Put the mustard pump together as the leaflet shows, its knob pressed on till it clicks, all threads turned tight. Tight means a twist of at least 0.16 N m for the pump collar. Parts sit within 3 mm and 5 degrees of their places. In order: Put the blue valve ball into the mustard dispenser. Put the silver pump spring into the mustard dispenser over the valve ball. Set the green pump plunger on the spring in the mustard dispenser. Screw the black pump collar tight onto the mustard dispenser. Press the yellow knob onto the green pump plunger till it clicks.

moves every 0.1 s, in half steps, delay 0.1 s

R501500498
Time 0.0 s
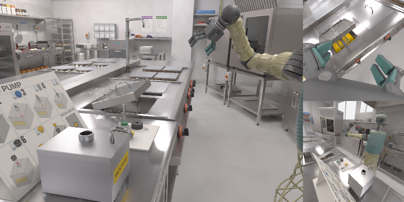C517 R561518570444573540581538544112e656539628

R489504484502498501500
R467512461503492499500
R449522438505488499500
R439526427505488499500
R438528422505486499500
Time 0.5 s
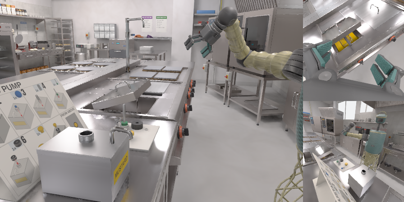C517 R555520563443572539579536549112e649535627

R438528422505484499500
R438528422505484499500
R436528421505484499500
R436528421507484500500
R436528421507486500500
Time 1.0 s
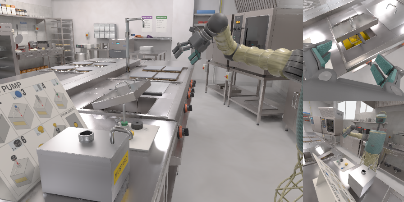C517 R535529540439571535572531562112e625525623

R436528421505486499500
R435528423505484499500e414484461
R436528424505484499500
R435528423504484500500
R436526421504484500500
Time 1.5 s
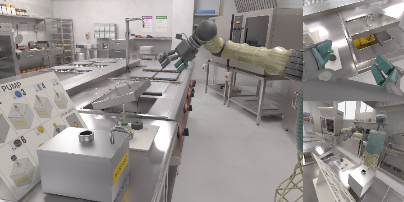C517 R518537520436570531563526573112e601519613

R436526421507484500500
R438528422507484500500
R438528422505484499500
R436526424504486500500e431502444
R436526424504486500500
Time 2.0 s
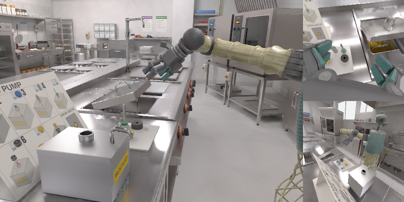C517 R500545499433569526553521582112e580515599

R435528423505484499500
R435528423505484499500
R436526421506484501500
R436526421506484501500e446508439
R436526424505484499500
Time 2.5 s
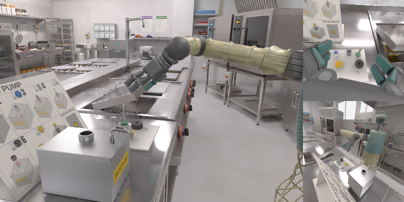C517 R483553478430569521541515590112e562515582

R436528424505484499500
R439524427504486500500
R445522433504488500500
R453518446504488500500
R465514458503490499500
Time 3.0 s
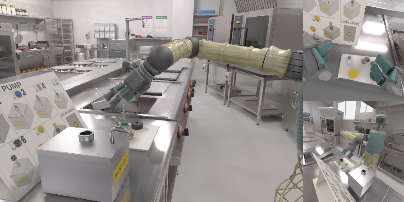C517 R466560459429569516530509595112e549517564

R478508475502494501500
hold
R498498499
hold
hold
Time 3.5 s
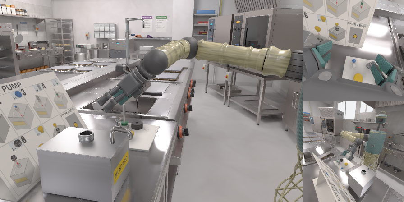C517 R462562454428569514527508596112e546517559

hold
R497524505500494496460e501516505
R493552512504490490460e505524515
R489570519504486486460e507528519
R489574519504486486462e507530519
R490568517504486486500
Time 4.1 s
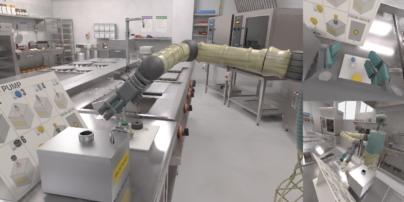C517 R461571457432573511521505598070e547521561

R493560515505488489500
R493548512504490490500
R496536507501492494500
R498520503500496496500
hold
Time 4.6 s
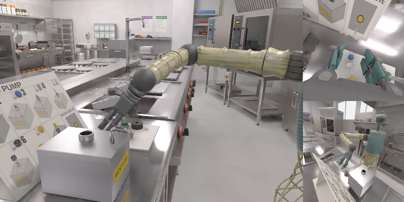C517 R458586460439579506511500599056e548526563

hold
hold
hold
R493524500500500500480
R486546501
R483550501
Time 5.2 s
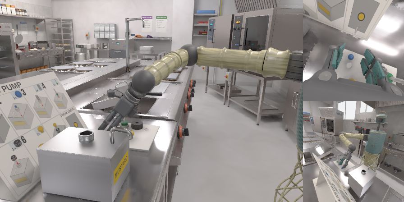C517 R458589461440579506510500599056e548527563

R486536501
R492526502
R492526502500500500490
R493526503500500500490
R493526503502500501485
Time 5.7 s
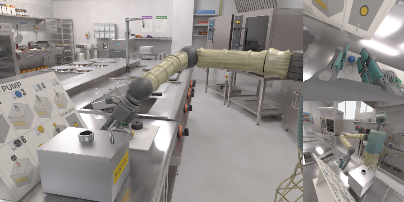C517 R456594461439579506510501599029e547529562

hold
hold
hold
hold
hold
R494492506e502500504
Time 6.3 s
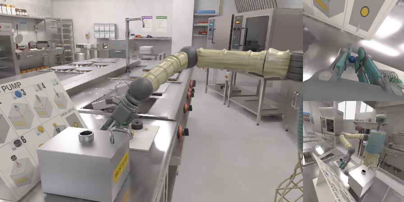C517 R455594460439579506510501599019e547530562

R493458503e502488504
R495424485500498500500
R500408462501494503500
R499420436501490505500
R493436419499488506500
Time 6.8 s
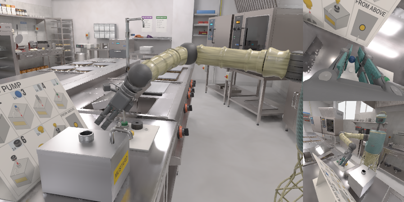C517 R454581458438579505508500600019e546524560

R491446415499488506500
R492446413499486506500e476482443
R494446410500486507500e478488444
R494452410499486509500e478484440
R491454408499486509500e482480442
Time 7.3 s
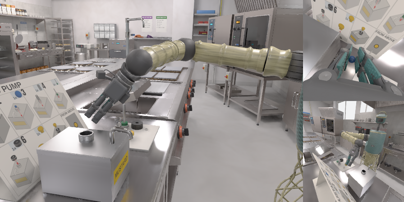C517 R452563432434575496495500600019e540518546

R492458406498486508500e483484440
R493462404498486508500e483484436
R493468404500486507500e484490434
R494478410500486507500
R493488419499488506500
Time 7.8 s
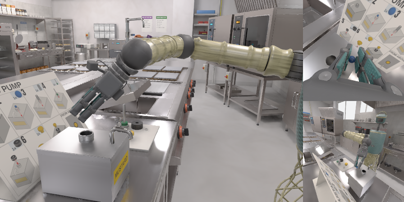C517 R450553407430570487482500598019e535514528

R496496434499490506500
R497502451500492504500
R500502474
hold
hold
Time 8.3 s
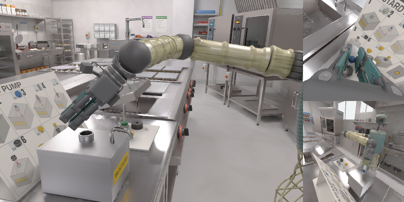C517 R449553393429568482476499597019e532513516

hold
R524508507
R544516513
R541518513
R528520508
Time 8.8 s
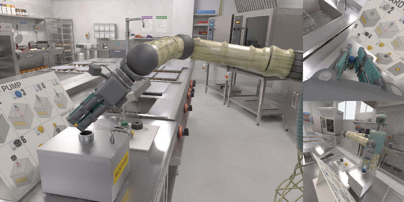C517 R454555395428567482475500597019e533514520

R512516503
R503506499500500500517
hold
hold
hold
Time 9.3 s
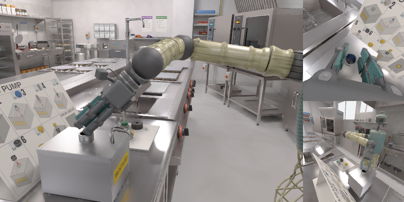C517 R457557396428567482475500597036e533515522

hold
hold
hold
hold
hold
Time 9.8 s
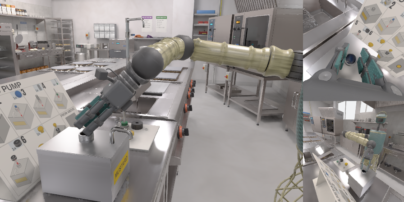C517 R457557396428567482475500597036e533515522

R505492522500506500526
R509484550500514500500e506498532
R513492578500522500500e510500546
R516512592499528497500
R516522597499530497500
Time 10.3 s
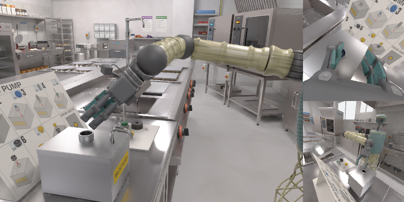C517 R459556409427568491487500599062e535514528

R515524598501530498500
R517526599503532499500
R517528599501532498500
R518530598501530498500e516516550
R516532597501530498500e516522547
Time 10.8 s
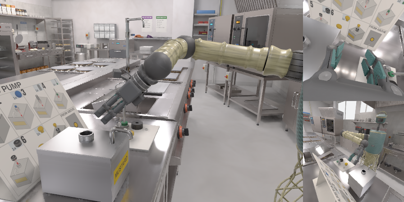C517 R463562432428568509513501599062e539515543

R516534597500532500500
R517536595500532500500
R519538596501532498500
R518538593501530498500
R514536584501528498500
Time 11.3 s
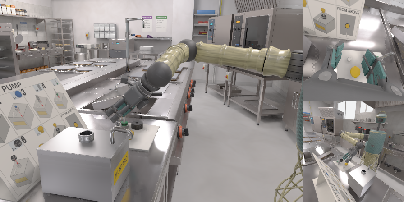C517 R469573461434569530542501591062e544520556

R512532573501524498500
R511524556501520498500
R510518541501514498500
R505510522
hold
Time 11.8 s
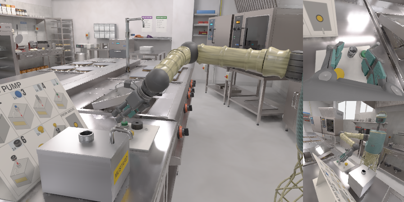C517 R471580477441570541558500582062e548523564

R501500498502502501500
R501500498
R501500498500500500500
R497500501500500500482e500508500
R485510505
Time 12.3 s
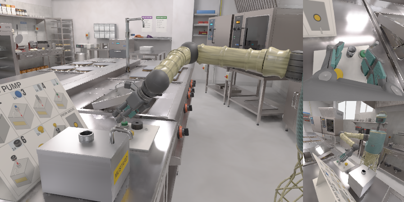C517 R471580477441569542558500581062e549524564

R472524511
R468526513
R474524515
R481520512
R488516509
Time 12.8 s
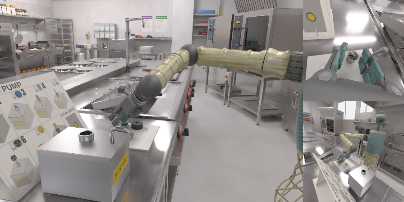C517 R465586481442569542558500581044e548527564

R493508503
hold
R500498500
R500498500500500500480
hold
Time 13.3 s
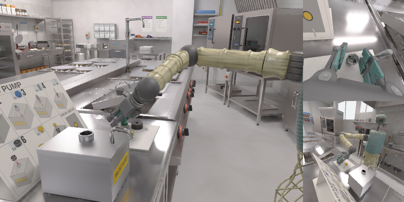C517 R463588482441569542558500581044e548528565

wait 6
R501498498
hold
hold
R501466491500498500500
R498434480500494500500
R494428449500486500500
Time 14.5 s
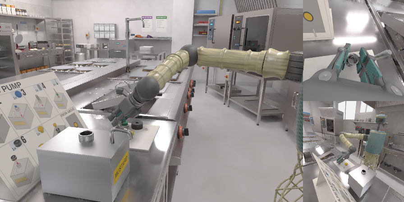C517 R463585481441569542558500582028e548526564

R489444418500480500500
R486454405500476500500e475486452
R483452401500474500500
R486454405500474500500
R486454405499474502500
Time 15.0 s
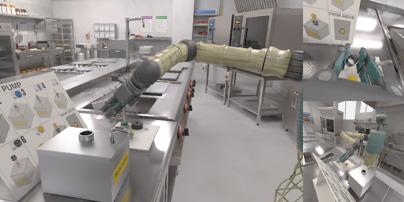C517 R460569461435569531542499591028e543519554

R487456403497472501500
R485456402498472499500
R484456403500472500500
R485458402499472502500e484486446
R487460398499472502500e486490447
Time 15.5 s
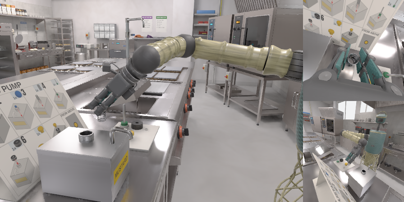C517 R455557435430570513518500598028e538513540

R486462400499472502500e485494444
R484464399499472502500
R486470400500472500500
R487478403500472500500
R488488413499474502500
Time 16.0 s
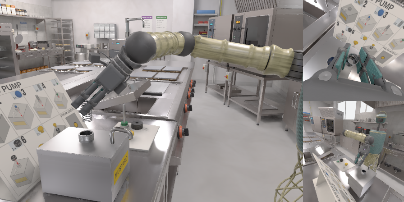C517 R451548407428570495493499600028e534510523

R491502431497478501500
R493510451497484501500
R494508475499490502500
R501504491500496500500
hold
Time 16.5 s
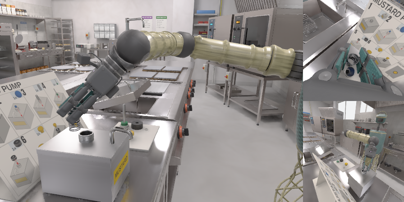C517 R449548391430569482475500597028e532511513

hold
hold
hold
R518504516
R536506529
R534508528e505508538
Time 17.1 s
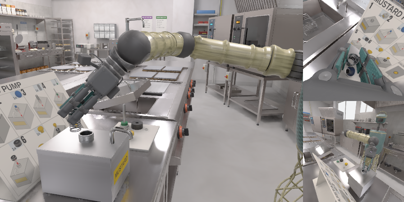C517 R450548392430569482475500597028e533511515

R520512517
R509518505
R504520500
R504524500
R502534501
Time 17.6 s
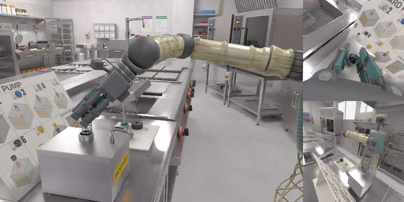C517 R455552396430569482475500597028e533513521

R499548502
R497550501
R499536502501500498506
hold
R497500498502500501500
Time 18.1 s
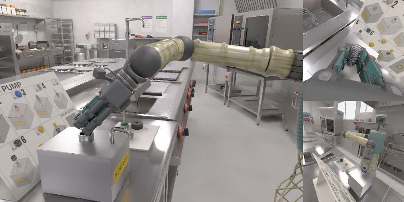C517 R456557396430569481475501597028e533516522

hold
hold
hold
R500500500
R500492500499498502500
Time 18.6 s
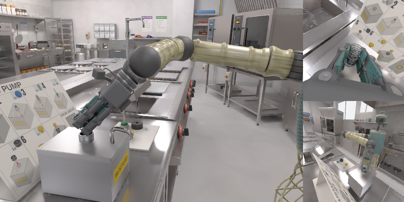C517 R456557396430569482475500597028e533516521

R501474498497494505500
R501466498495486509500
R502476497490478513500
R500492496487472518500
R498500496486470519500
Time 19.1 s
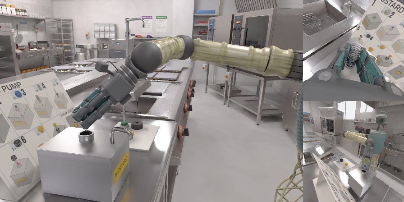C517 R456552395428564472465502594028e534515526

R500500496486470519500
R503498495487470518500
R503498495487470518500
R502500497484470518500
R502502497484468518500
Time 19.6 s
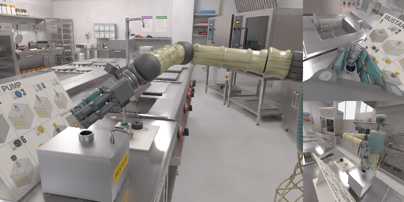C517 R456552394430547446441504581028e537523539

R502502497486468519500
R503500495487470518500
R503502495487470518500
R502500497488476516500
hold
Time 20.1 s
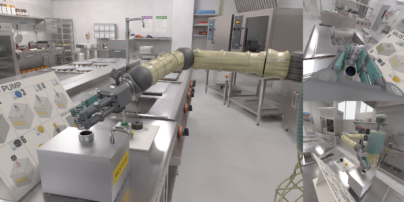C517 R457552393442527423420501560028e540530547

R500500500499496502500
hold
R501500498
hold
hold
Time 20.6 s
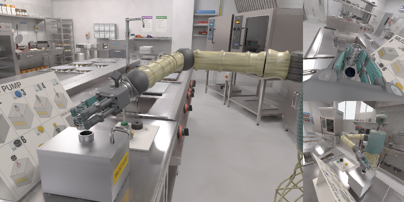C517 R457552393446523419417500556028e540531548

R504510512
R505520522
R505522522
R503518511
R501514503
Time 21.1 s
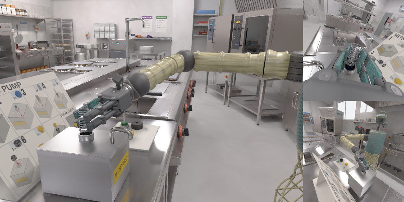C517 R457555397446523419417500556028e541533551

R500512500
hold
hold
R500502500
hold
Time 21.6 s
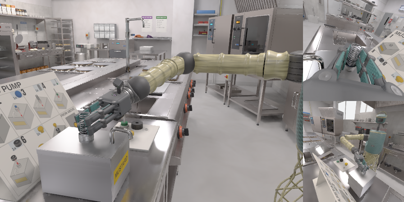C517 R457558397446523419417500555028e542536552

R500502500500500500510
R500502500500500500509
hold
hold
hold
hold
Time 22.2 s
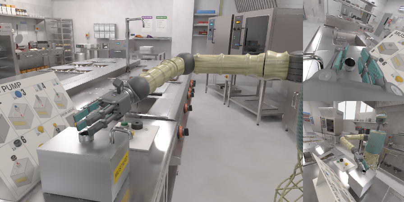C517 R457558397446522419417500556037e542536552

R507488523502506497523
R512476549505514491500
R519478577507522488500e528488557
R521494592508526486500e535494566
R519506599508528486500e538494565
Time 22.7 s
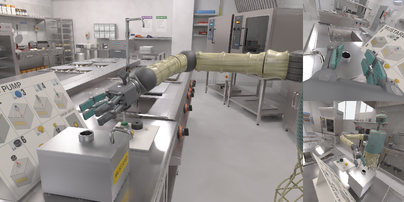C517 R460555410438529427425503566060e545534559

R518506600509528485500e539488563
R520504601509528485500
R522510602509528485500
R520510601509528485500
R520512601509530485500
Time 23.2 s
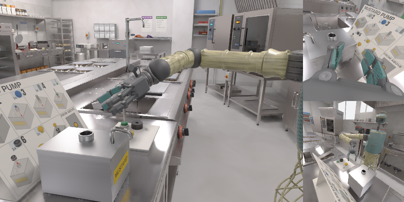C517 R466556438426543448445506583060e556531576

R522512602509530485500
R522514602509530485500e538492542
R520514601509528485500e539498543
R521518600508528484500
R521518600508530484500
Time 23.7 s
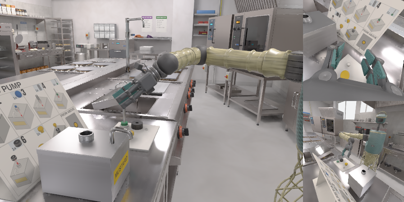C517 R471560466423557472470506595060e567529589

R521520600509530485500
R518518589509526485500
R518518579508524486500
R514514562506518490500
R510510546505514491500
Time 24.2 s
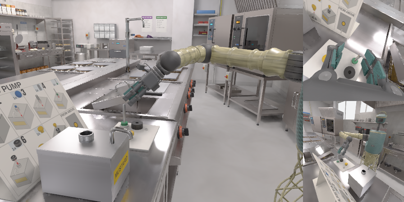C517 R477565490427568494494502600060e577526598

R504506524
hold
hold
hold
R486518501500500500472
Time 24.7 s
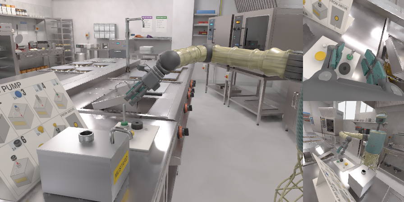C517 R478566494428570498498500600060e579526600

R471538501e487520490
R469546500
R475542499
R480530497
R485524498
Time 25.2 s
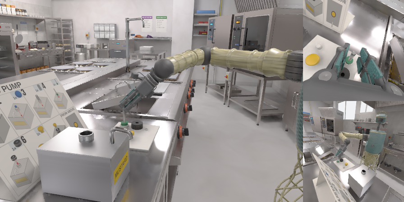C517 R471576495429570498498500600032e577530598

R491512499
R498504499
hold
R501498498502500501474
hold
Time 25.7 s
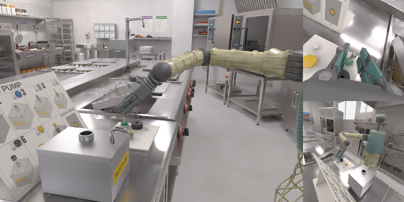C517 R469579495428570498498500600031e576531597

hold
hold
hold
hold
R499464490
R496432476
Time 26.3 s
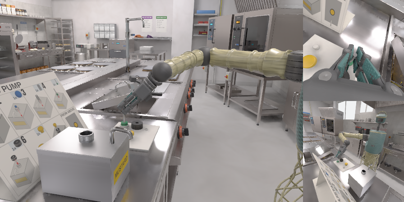C517 R469578495428570499498500600010e575531597

R489430444500498500500
R482448414500494500500e445484445
R479458400500494500500e437484434
R480458399500494500500e438482429
R479454400500494500500e440480426
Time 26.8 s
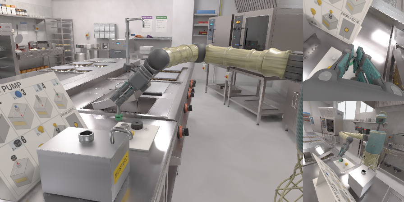C517 R465563476428570496495500600010e565525586

R480456399500492500500
R480460399499492502500
R479460400499494502500
R478460398500494500500e452482417
R479460396500494500500
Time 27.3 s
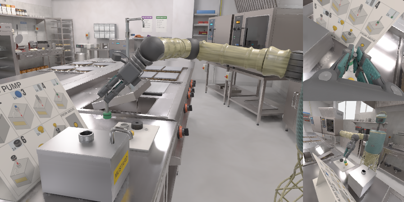C517 R459551449429570492488500599010e550518566

R479462396499494502500
R480462399499492502500
R480466399499492502500
R478468398499494502500e469490409
R478472395502494501500
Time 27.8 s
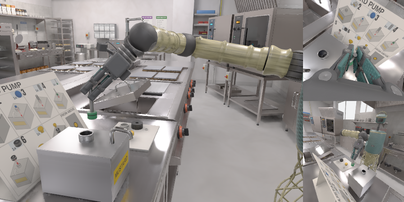C517 R453541421430570487482500598010e539513542

R478476395502492501500
R481482401499492502500
R484488411499494502500
R485500428499494502500
R488510446
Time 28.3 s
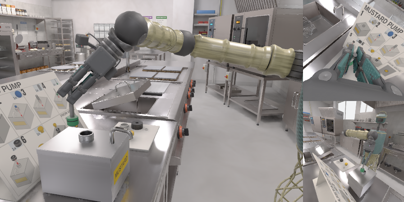C517 R447537394431570483476500597010e533510517

R495508474
R499502495
hold
hold
hold
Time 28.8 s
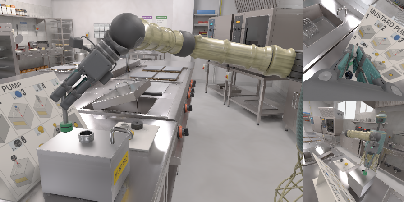C517 R446538389430570482475500597010e532510510

hold
hold
R526502516e502508524
R551508529
R551510531
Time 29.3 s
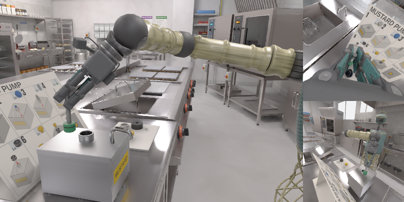C517 R449539391430569482475500597010e532511512

R539510524
R523518512
R511524505
R502526504
R502528501
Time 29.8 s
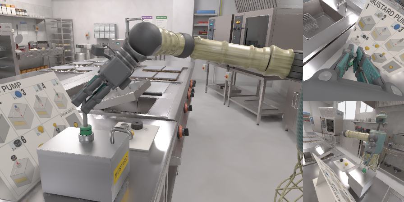C517 R456544396430570482475500597010e533512520

R501540498
R501548498
R500544500
R500534500
R502518501
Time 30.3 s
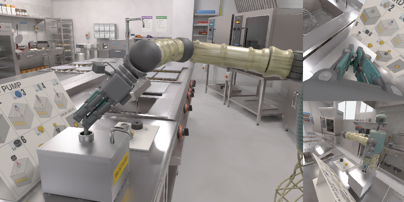C517 R456554396430570482475500597010e533517521

hold
hold
hold
R500508500501500498519
hold
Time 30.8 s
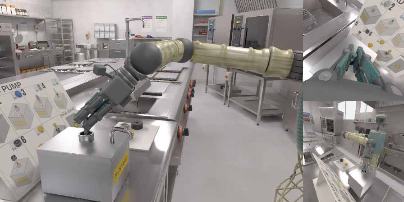C517 R457555396430569482475500597010e533518521

hold
hold
R501478498e500498500
R502444501500498500500
R504428512504490498540
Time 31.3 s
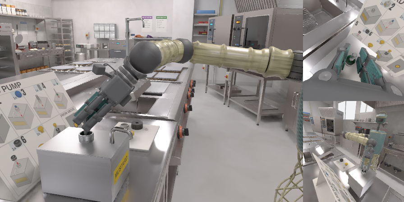C517 R456553396430570482475500597030e533518521

R511436535511480497540
R516464550514472497540
R515494556514466497527
R515518556515464495500
R517524557516464496500e519512565
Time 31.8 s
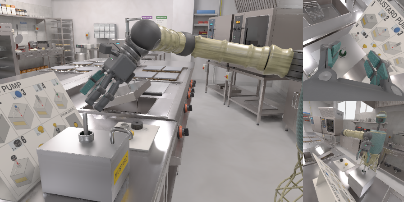C517 R460543407437573474454491588077e536511532

R518524555516466496500e519514561
R518526555516466496500e520514559
R516526554516466496500
R517526557518464494500
R518526555515464495500
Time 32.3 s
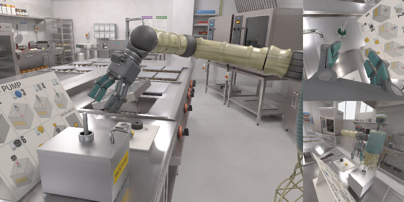C517 R464549420448579468430481569077e542514549

R516526554515466495500
R516526554516466496500
R516524554516466496500
R518526555516466496500e519514538
R518526555518466494500e519514535
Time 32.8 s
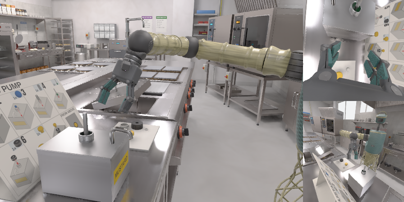C517 R469557437463586466410476536077e547516561

R517526557518466494500e516510528
R516526554516464496500e517508529
R518528555516464496500e515512526
R518528555516466496500
R515526556516466496500
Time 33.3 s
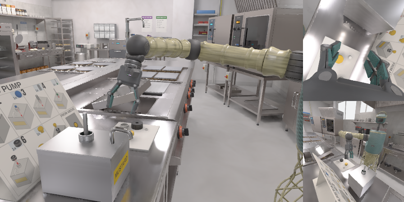C517 R473565453477593470403476501077e552520570

R516526554516466496500
R518526555516466496500
R517526557516466496500
R517528557518466494500
R516526554518466494500
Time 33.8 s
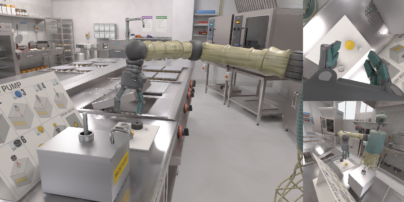C517 R478572468489597479407482467077e557521576

R516526554516466496500
R516526554516466496500
R517526557516466496500e513510517
R515528556516466496500
R515526552516468496500
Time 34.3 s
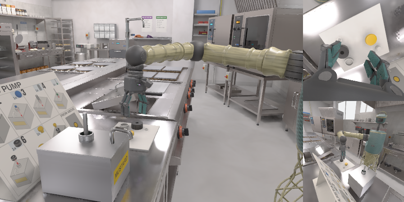C517 R482580484497600491423492437077e560522581

R513520543514472497500
R510512530510482499500
R504504512
hold
R499500497501500498500
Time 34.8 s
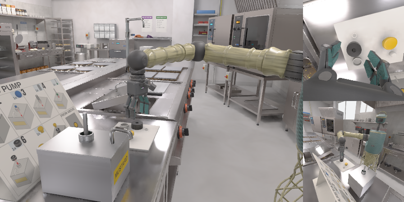C517 R485584492499600500435499424077e563523584

hold
hold
R498528499500500500486
R496554500
R497558501
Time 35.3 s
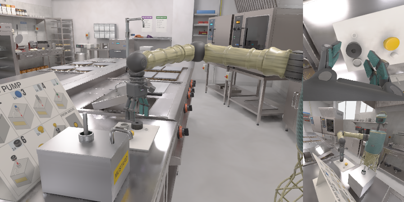C517 R484588492500600500435500424068e562523583

R498542499
R501522498
hold
hold
R502500501500500500480
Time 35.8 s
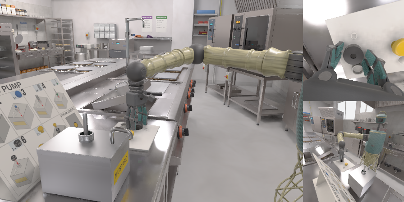C517 R484596492500600500435500424063e562526583

hold
hold
hold
hold
hold
R495468485500494500500e492498490
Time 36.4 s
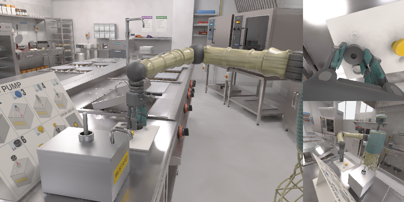C517 R484596492500600500435500424049e562526583

R491438469500488500500
R486428442500480500500
R480434422502470501500
R477438411502466501500
R475438410500466500500
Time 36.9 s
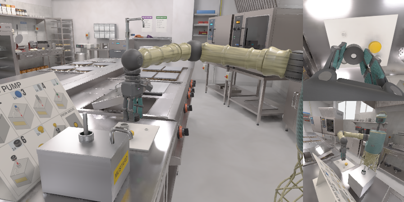C517 R480581479500600500450501413049e556522575

R476440413499466502500e458476427
R477440411499466502500e460482427
R475442410500466500500
R475442410500466500500
R478446409499466502500
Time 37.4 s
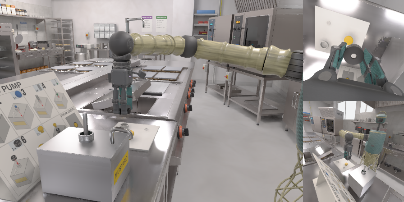C517 R473564455501600500480500402049e544515555

R476446408499466502500
R475446407499466502500
R475450407500466500500
R476452405500466500500
R476454405499466502500
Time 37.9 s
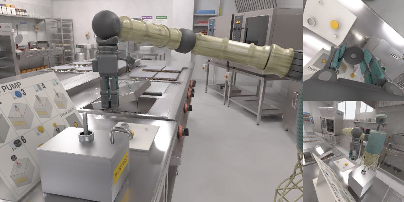C517 R466550430501600500513500401049e536507530

R474456404499464502500e486488393
R474460404501466503500
R475470407501468503500
R477474415499472502500
R482484433499478502500
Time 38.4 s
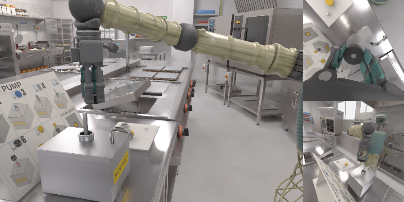C517 R459540405501600500543500410049e533503500

R487492452499484502500
R491496476499490502500
R497498493
hold
hold
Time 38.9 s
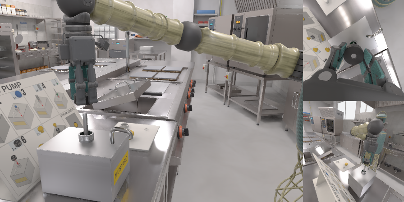C517 R456538396500600500552500415049e534502486

hold
hold
R497520498
R495540497
R496544495
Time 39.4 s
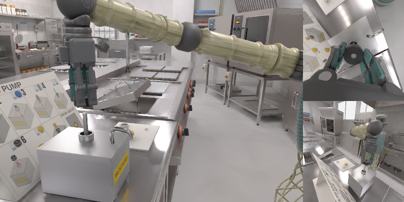C517 R456541396500600500552500415049e533503486

R498532499
R500526500
R503526499
R501530498
R500532500
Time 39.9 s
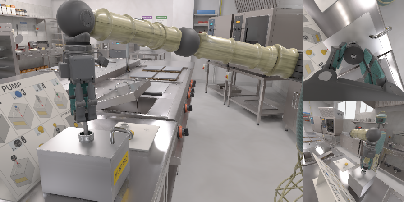C517 R456550395500600500552500415049e532508487

R500536500
R500540500
R500536500
R502528501
R502522501
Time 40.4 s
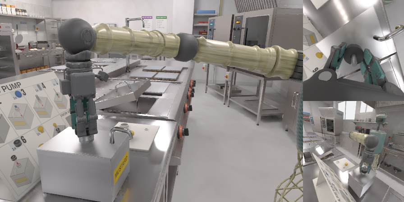C517 R455559395500600500552500415049e532512488

R500522500
R498516499
hold
hold
R497510498500544500500
R497512498502586501500
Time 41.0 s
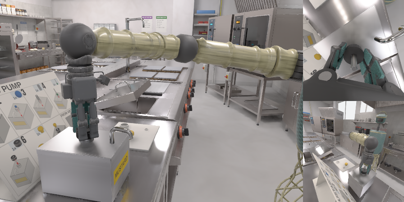C517 R456562396500600500552500415049e531514489

R497512498502602501500
R497512498502604501500
R498512496502604501500e500504500
R498512496502604501500e500506500
R498512496502606501500
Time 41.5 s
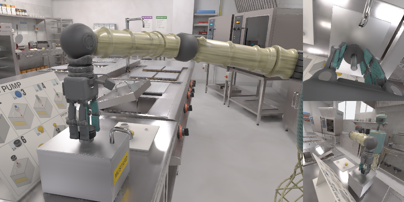C517 R456562396500600499467499405049e531513489

R496512495502606501500
R496510495500606500500
R496510495500604500500
R496510495500604500500
R494510494502604501500
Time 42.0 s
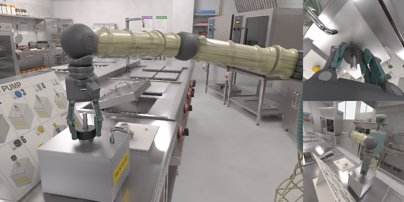C517 R456562396500600500406500465049e532511489

R494510494502604501500
R494510494500604500500e504476493
R494510494499606502500
R494510494501604503500
R493510496501604503500
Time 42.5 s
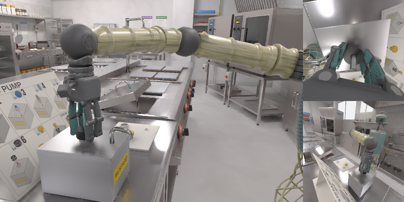C517 R456562396501600500424501565049e532507489

R493510496502606501500
R493508496502604501500
R493508496502604501500
R493506496502606501500
R493506496502606501500
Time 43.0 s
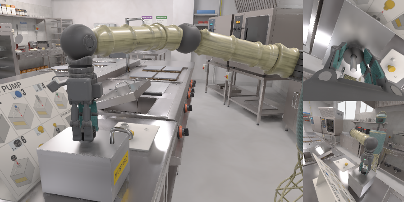C517 R456563396501600499510500600049e533504488

R492506498502604501500
R492504498502604501500
R492504498502604501500
R494502499503604499500
R494502499503606499500
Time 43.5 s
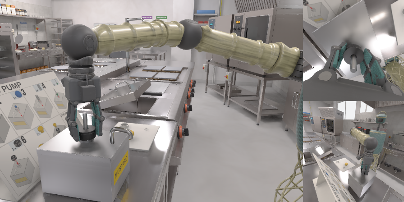C517 R456563396500600499587501549049e534500488

R495502497503606499500
R495500497503602499500e506478478
R495500497503576499500e511472478
R495500497501536498500
R495500497500510500500
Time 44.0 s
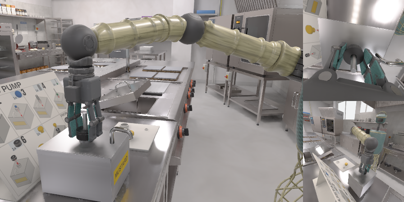C517 R456563396500600500593500462049e536494485

hold
R494500499500500500514
hold
hold
R501500498
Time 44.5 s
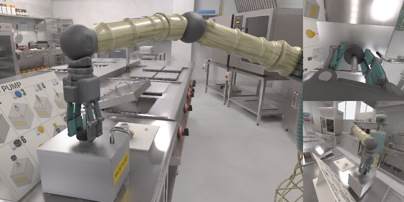C517 R455563396500600500591500459062e536494484

hold
R503498499500474500500
R500498500500432500500
R500500500498406499500
R500500500498400499500
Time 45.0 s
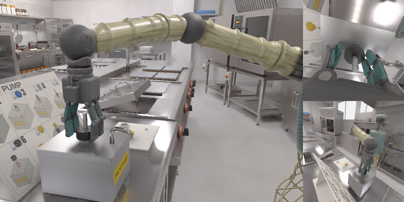C517 R456563395500600500598500481063e536495485

R500500500500398500500
R500500500499398502500
R501500498500400500500
R500500500500398500500
R501500498500398500500
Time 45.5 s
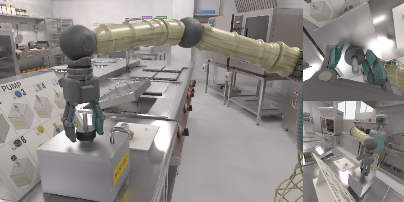C517 R455563396500600500572500569063e534499486

R500498500500398500500
R502498501498398499500
R500500500498396499500
R501502498500398500500
R501500498500398500500
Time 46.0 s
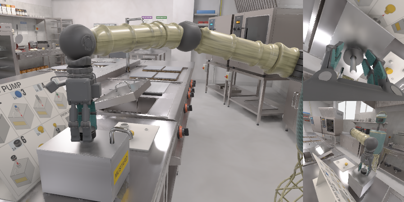C517 R456563396500600500494500600063e533502487

R500498500500398500500
R500500500498398499500
R500500500498400499500
R500500500500398500500
R500500500499398502500
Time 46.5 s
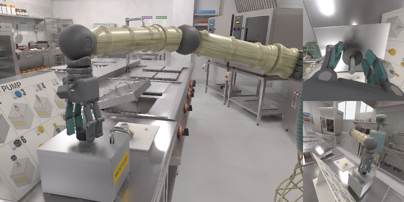C517 R455563395500600500410500544063e533505488

R501500498500398500500
R502500501500398500500
R500500500500398500500
R500498500498398499500
R501500498500398500500
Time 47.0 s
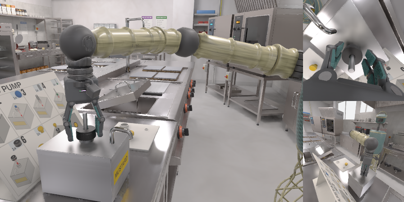C517 R455563395500600500412500452063e532508488

R500500500500426500500
R500500500500466500500
hold
R503500499500500500480
R501498498
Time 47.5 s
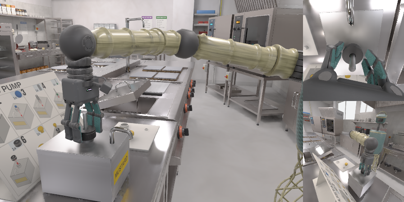C517 R455563395500600500449500414063e532509488

hold
hold
hold
R498500496500528500500e505482496
R498500496500568500500
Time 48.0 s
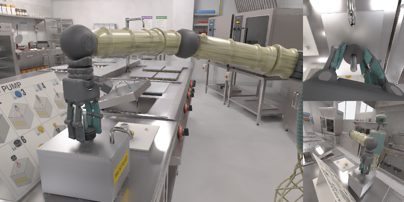C517 R456563396500600500449500414049e532509489

R499500495500596500500e506476494
R497500493502604501500
R497500493502606501500
R497500493500604500500
R494500494500606500500
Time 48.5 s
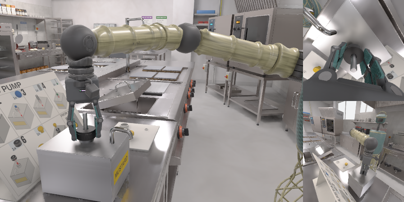C517 R456563396500600501403500477049e533503488

R494500494500606500500
R494500494499606502500
R494500494499606502500
R493500496501606503500
R493500496501606503500
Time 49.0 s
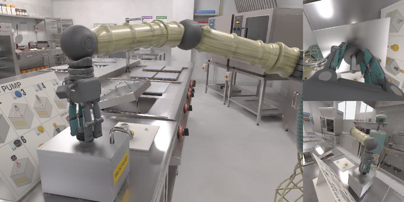C517 R456563396501600500426501568049e534500487

R493500496501606503500
R493500496501606503500
R493500496501604503500
R493500496502606501500
R493500496503606502500
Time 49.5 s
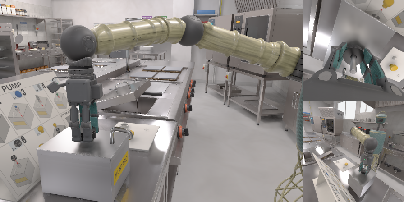C517 R456563396501600499514501599049e535496486

R495500497503606502500
R495500497502606501500
R495500497502604501500
R495500497502604501500
R495500497503606499500
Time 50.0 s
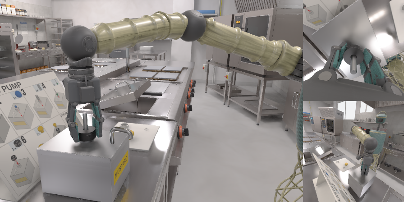C517 R456563396500600499590500544049e537492484

R495500497503606499500
R495500497503582499500
R495500497502542501500
R495500497500512500500
hold
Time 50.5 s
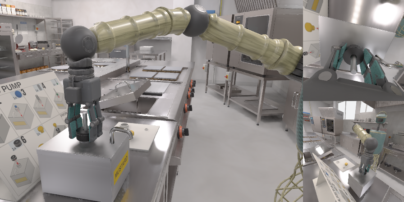C517 R456563396500600500595500470049e538488482

hold
R495500497500500500515
hold
hold
hold
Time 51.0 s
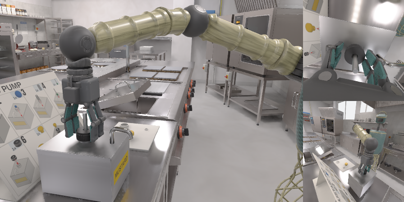C517 R455564395500600500595500470064e538488481

R502498501500478500500
R502498501500434500500
R500500500500404500500
R500500500500396500500
R500500500498394499500
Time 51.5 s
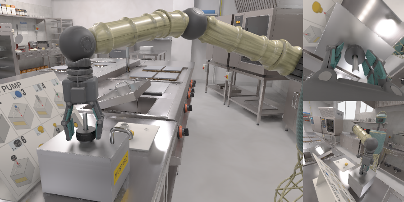C517 R455563395500600500598500521064e537490482

R501500498498392499500
R500500500499394502500
R500500500499394502500
R502498501500394500500
R500500500500394500500
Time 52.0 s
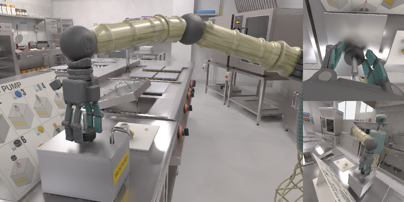C517 R456563395500600500535500594064e535495485

R501500498500394500500
R501500498498394499500
R500500500500396500500
R500500500500398500500
R501500498500398500500
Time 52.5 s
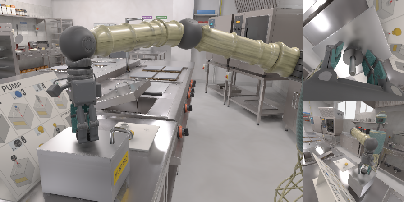C517 R455563396500600500441500581064e534500487

R501498498500400500500
R500500500500400500500
R500500500498400499500
R500500500500398500500
R500498500500398500500
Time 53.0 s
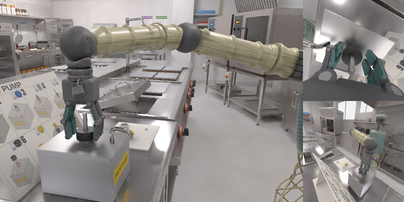C517 R455563395500600500400500499064e533503487

R503500499500398500500
R502500501500400500500
R500500500500406500500
R500500500500440500500
hold
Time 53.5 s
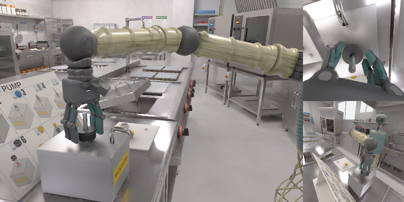C517 R456563395500600500438500421064e533506488

R500498500500498500500
R500498500500500500479
hold
hold
hold
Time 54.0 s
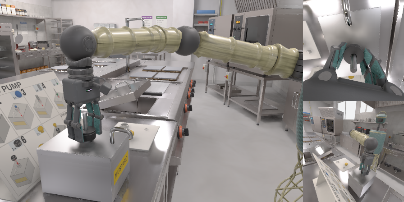C517 R456563396500600500442500419050e533506488

R498500496500508500500
R498502496500544500500
R498502496499582502500
R497502493499602502500
R497502493500606500500
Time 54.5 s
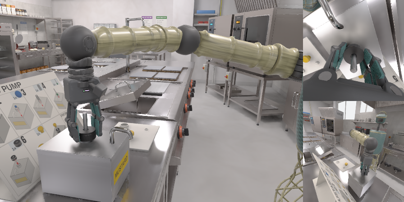C517 R456563396500600500414500449050e533505488

R497502493502604501500
R495502492501604503500
R494502494499606502500
R494502494499606502500
R494502494501604503500
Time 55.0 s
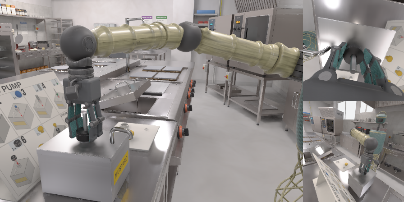C517 R456563396501600500409501542049e533503487

R494502494501604503500
R494502494501606503500
R493502496501606503500
R493502496503606502500
R493502496503604502500
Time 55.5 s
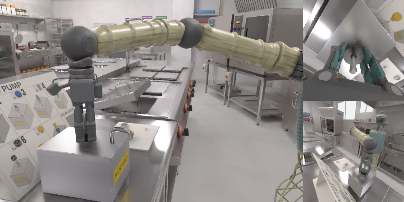C517 R456563396501600499483501599049e534499487

R493502496503606502500
R493502496503604502500
R493502496503604502500
R493502496504606500500
R492502498503606499500
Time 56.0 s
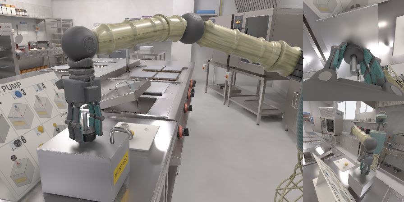C517 R456564396500600499572501569049e536495486

R494502499503604499500
R494502499503606499500
R495502497503606499500
R495502497503602499500
R495502497503566499500
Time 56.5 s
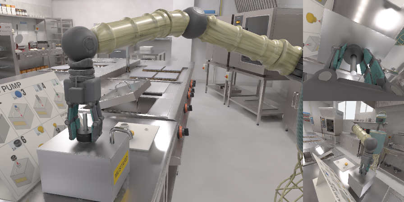C517 R456564396499600499599500489049e537490483

R495500497501526498500
hold
hold
R494500499500500500515
hold
R497500498
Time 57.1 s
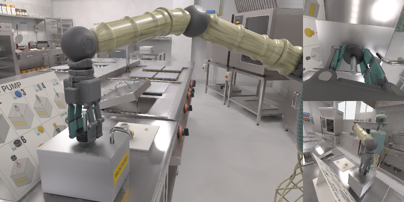C517 R456564396499600500592501461052e538488482

hold
R503498499500482500500
R502500501498440499500
R500502500498408499500
R499500502500396500500
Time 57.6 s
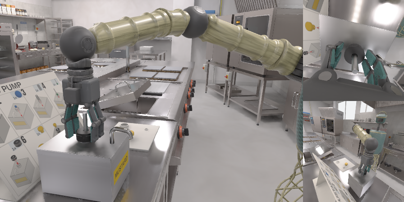C517 R456564395500600500598500480064e538490482

R500500500500394500500
R501500498500396500500
R501500498500396500500
R500500500500396500500
R500500500498396499500
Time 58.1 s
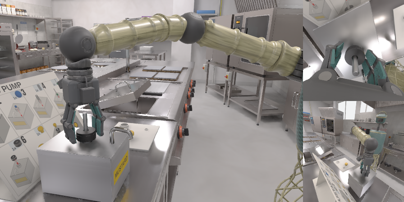C517 R455564395500600500571500570064e536495484

R500500500498396499500
R500500500499396502500
R503500499499396502500
R502500501500394500500
R501498498500394500500
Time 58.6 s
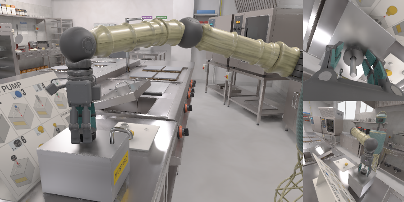C517 R455564395499600500481500598064e534499487

R499500497500394500500
R501500498500396500500
R502500501500396500500
R502498501498396499500
R500500500500396500500
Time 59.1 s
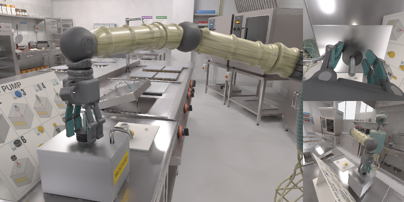C517 R456564395500600500408500538064e533503488

R498500499500394500500
R501500498500394500500
R500500500500396500500
R502500501500396500500
R500500500500394500500
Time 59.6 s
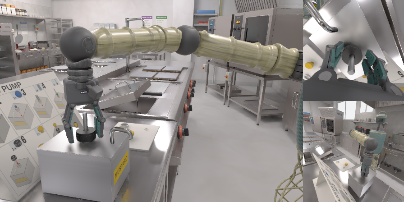C517 R456564395500600500417500445064e533506488

R500498500500394500500
R500500500500396500500
R500500500500396500500
R501500498500406500500
R501500498500444500500
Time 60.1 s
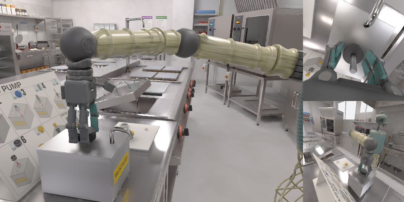C517 R455564395500600500501500400064e532509489

R502500501500482500500
hold
R500498500500500500479
hold
hold
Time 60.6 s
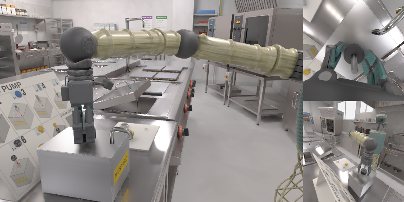C517 R455564396500600500526500403064e532509489

hold
R501500498500510500500
R501500498500548500500
R501500498500586500504
R501500498500602500500
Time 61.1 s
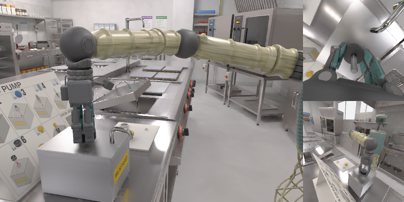C517 R455564396500600500511500401050e532509489

R501500498500606500500
R500500496500606500500
R500500496500606500500
R500500493500606500500
R500500493501606498500
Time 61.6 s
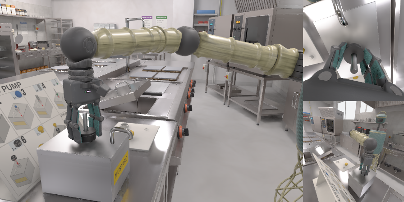C517 R456564396500600500424500434050e533506489

R499500490501604498500
R497500489500604500500
R496500495501604503500
R495500497501606503500
R495500497501606503504
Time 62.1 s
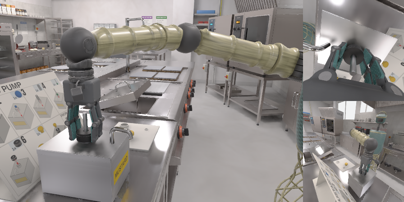C517 R456564396501600500403501526049e533503488

R494500494501608503500
R494500494501606503500
R493500496501606503500
R493500496501606503500
R493500496502606504500
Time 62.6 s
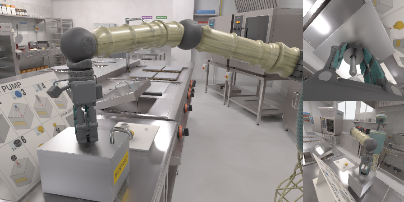C517 R456564396501600500467501595049e534500487

R493500496503604502500
R495500497503602502500
R495500497503592502500
R495500497502578501500
R495498497501564503500
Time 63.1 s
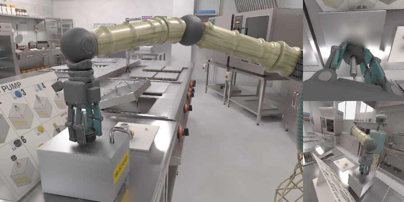C517 R456565396501600500556500583049e535496485

R496498495501548503500
R495498497499528502500
hold
hold
R496500495499506502516
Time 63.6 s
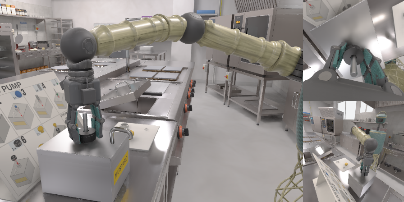C517 R456564396500600500580500560050e536494485

hold
hold
R500500500500502500500
R502490501
R500460500
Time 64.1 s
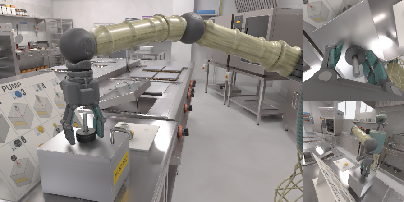C517 R456565395500600500581500558066e536494484

R502428501500500500504
R505404510502496504500
R510402525503490507500
R519426549506482513500
R527456568507476519500
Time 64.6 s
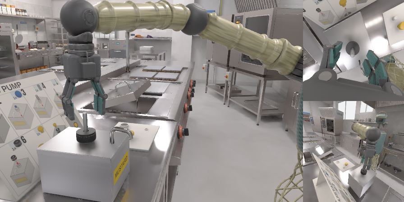C517 R457546398497600501579501561070e539485487

R531488575508470521500
R531510573509470520500
R528526569509470520500
R527534563507472519500
R526538565509472520500
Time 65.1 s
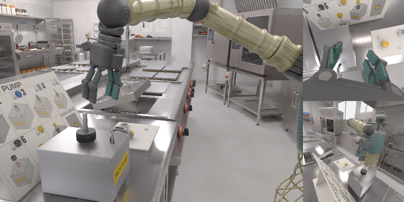C517 R464543417477597505560510580070e545472512

R526542565508472521500
R527546563508470521500
R527548563509470520500
R526550565509472520500
R527550563509472520500
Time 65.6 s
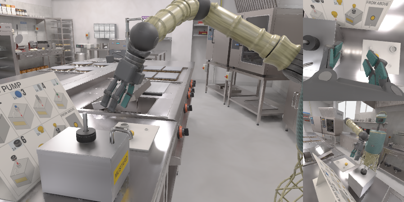C517 R471555434457590504533512594070e551470534

R528552562508470521500
R526554561508472521500
R525556562509472520500
R525554560507472519500
R526554558507472519500
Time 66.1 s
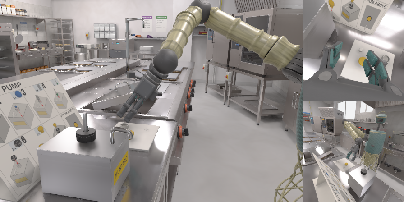C517 R479570451440580497505507600070e557474553

R523550554507474519500
R519542542507480516500
R513530529505486510500
R508516514
R502504504499498502500
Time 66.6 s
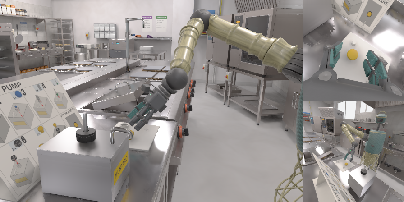C517 R484582464430570488483500598070e562483569

hold
R500498500500500500500
R497504498500500500486
R481522493
R467540492
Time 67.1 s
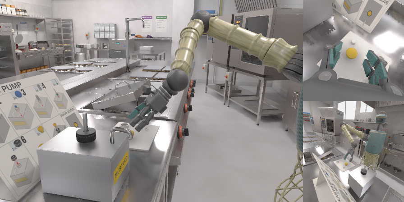C517 R484583465430570487482500598069e563485571

R465544493
R473532495
R489514495
hold
R503500499
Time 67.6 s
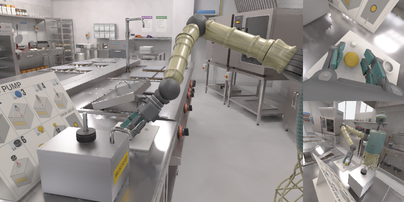C517 R477592463430570487482501598056e557489566

R500500500500500500474
R500500500
hold
hold
hold
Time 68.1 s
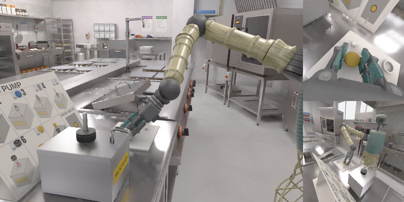C517 R477592463430570486482501598039e557490566

hold
R500464500
R501426498
R500400493
R496396484
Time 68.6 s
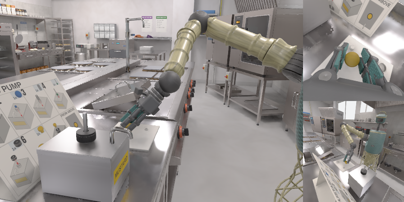C517 R477582463430570486482501598039e560485567

R483406462
R473422437503498499500
R467430419
R468432415500498500500
R468436415499498502500
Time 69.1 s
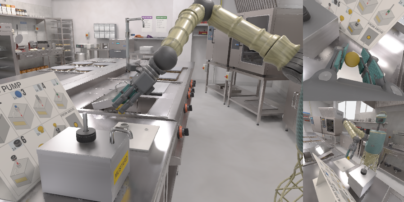C517 R471559449430570486481500598039e561470557

R467438416499496502500
R466444414
R464446410
R465450408499498502500
R463454407499496502500
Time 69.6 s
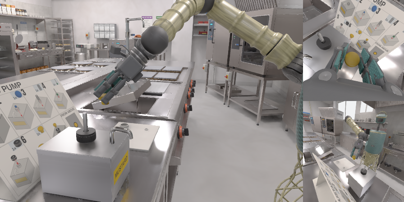C517 R461543425430570485479500598039e556462536

R461466406500496500500
R461476403
R463486407499498502500
R468498415499496502500
R474506435
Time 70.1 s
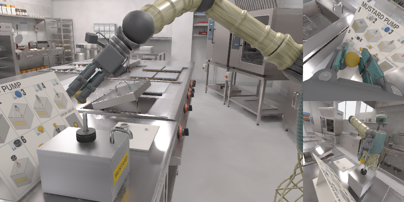C517 R451536400431571483476500597039e550463512

R482512454
R490508475
hold
hold
hold
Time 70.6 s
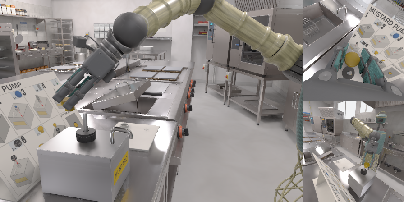C517 R447538391431570482475500597039e547467501

hold
hold
R522502511
R541504521
R541506521
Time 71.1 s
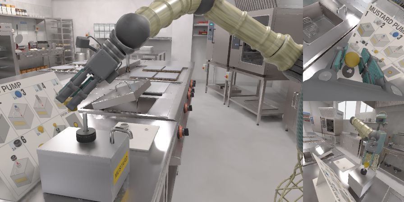C517 R450539393431570482475500597039e547466503

R527506514
R513514506
R506516501
R502516501
R502516501
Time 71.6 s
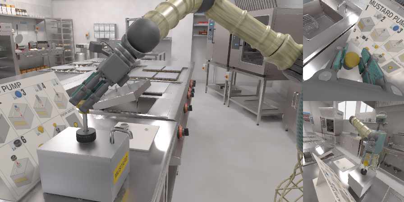C517 R456541395431570482475500597039e549464507

R500518500
R500518500
R501510498
hold
R500506500
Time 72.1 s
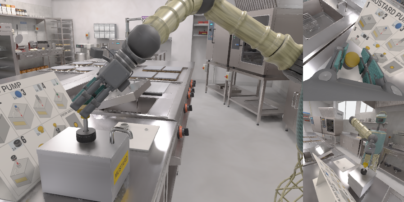C517 R456544396431570482475500597039e548465507

hold
R500508500
R498514499
R497520498
R497526498
R496532500
R496532500
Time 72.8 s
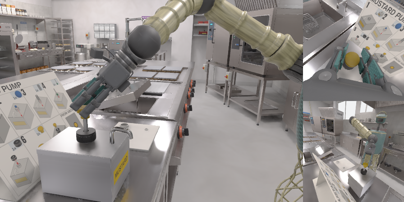C517 R456545395430569482475501597039e548466507

hold
hold
R498510499
R500490500
R498476499
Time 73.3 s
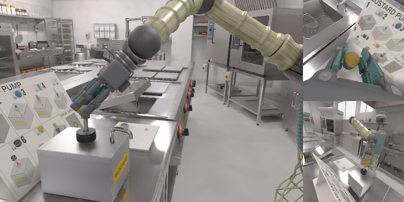C517 R456545396431570482475501597039e548466507

R500466500
R503472499
R501482498
R500490500
R500490500
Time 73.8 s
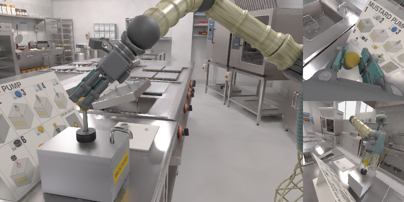C517 R455539395431570482475500597039e549463507

R503492499
R503494499
hold
hold
R501512498
R501528498
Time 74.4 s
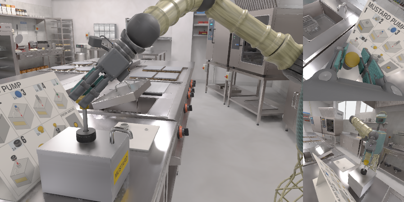C517 R455538396431570482475500597039e550463508

R502536501
R500532500
R502516501
R502504501500500500522
R500500500
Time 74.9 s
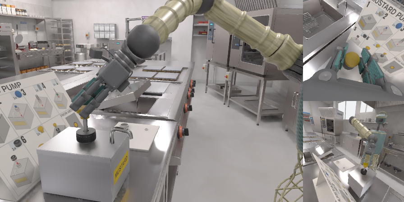C517 R456545396431570482475500597039e548465507

hold
hold
R504496500
R517476503
R529452506
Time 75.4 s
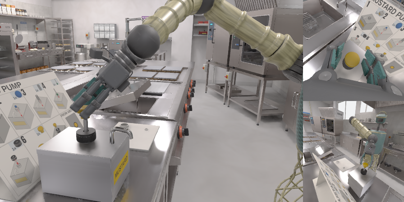C517 R455545396431570482475500597061e548465507

R545438511
R553436513
R553442513
R548450513
R539462510
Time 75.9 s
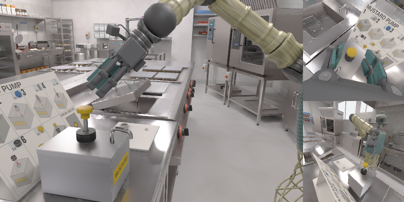C517 R467530399431570482475500597061e555456514

R531472507
R517484503
hold
hold
hold
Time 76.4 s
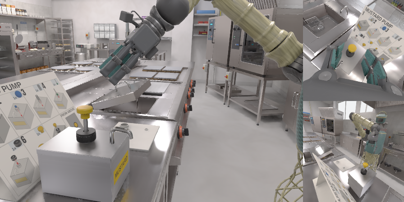C517 R474523400431570482475500597061e559451517

hold
hold
hold
hold
hold
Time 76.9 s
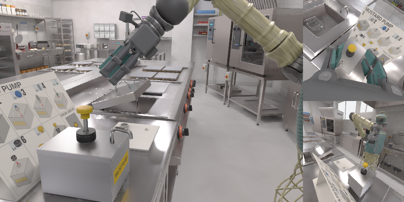C517 R474524400431570482475500597061e559451517

hold
hold
hold
hold
hold
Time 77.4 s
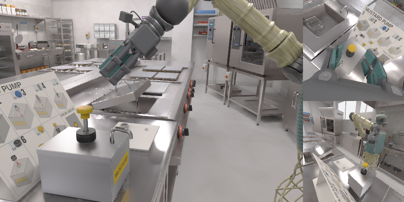C517 R474524400431570482475500597061e559451517

done
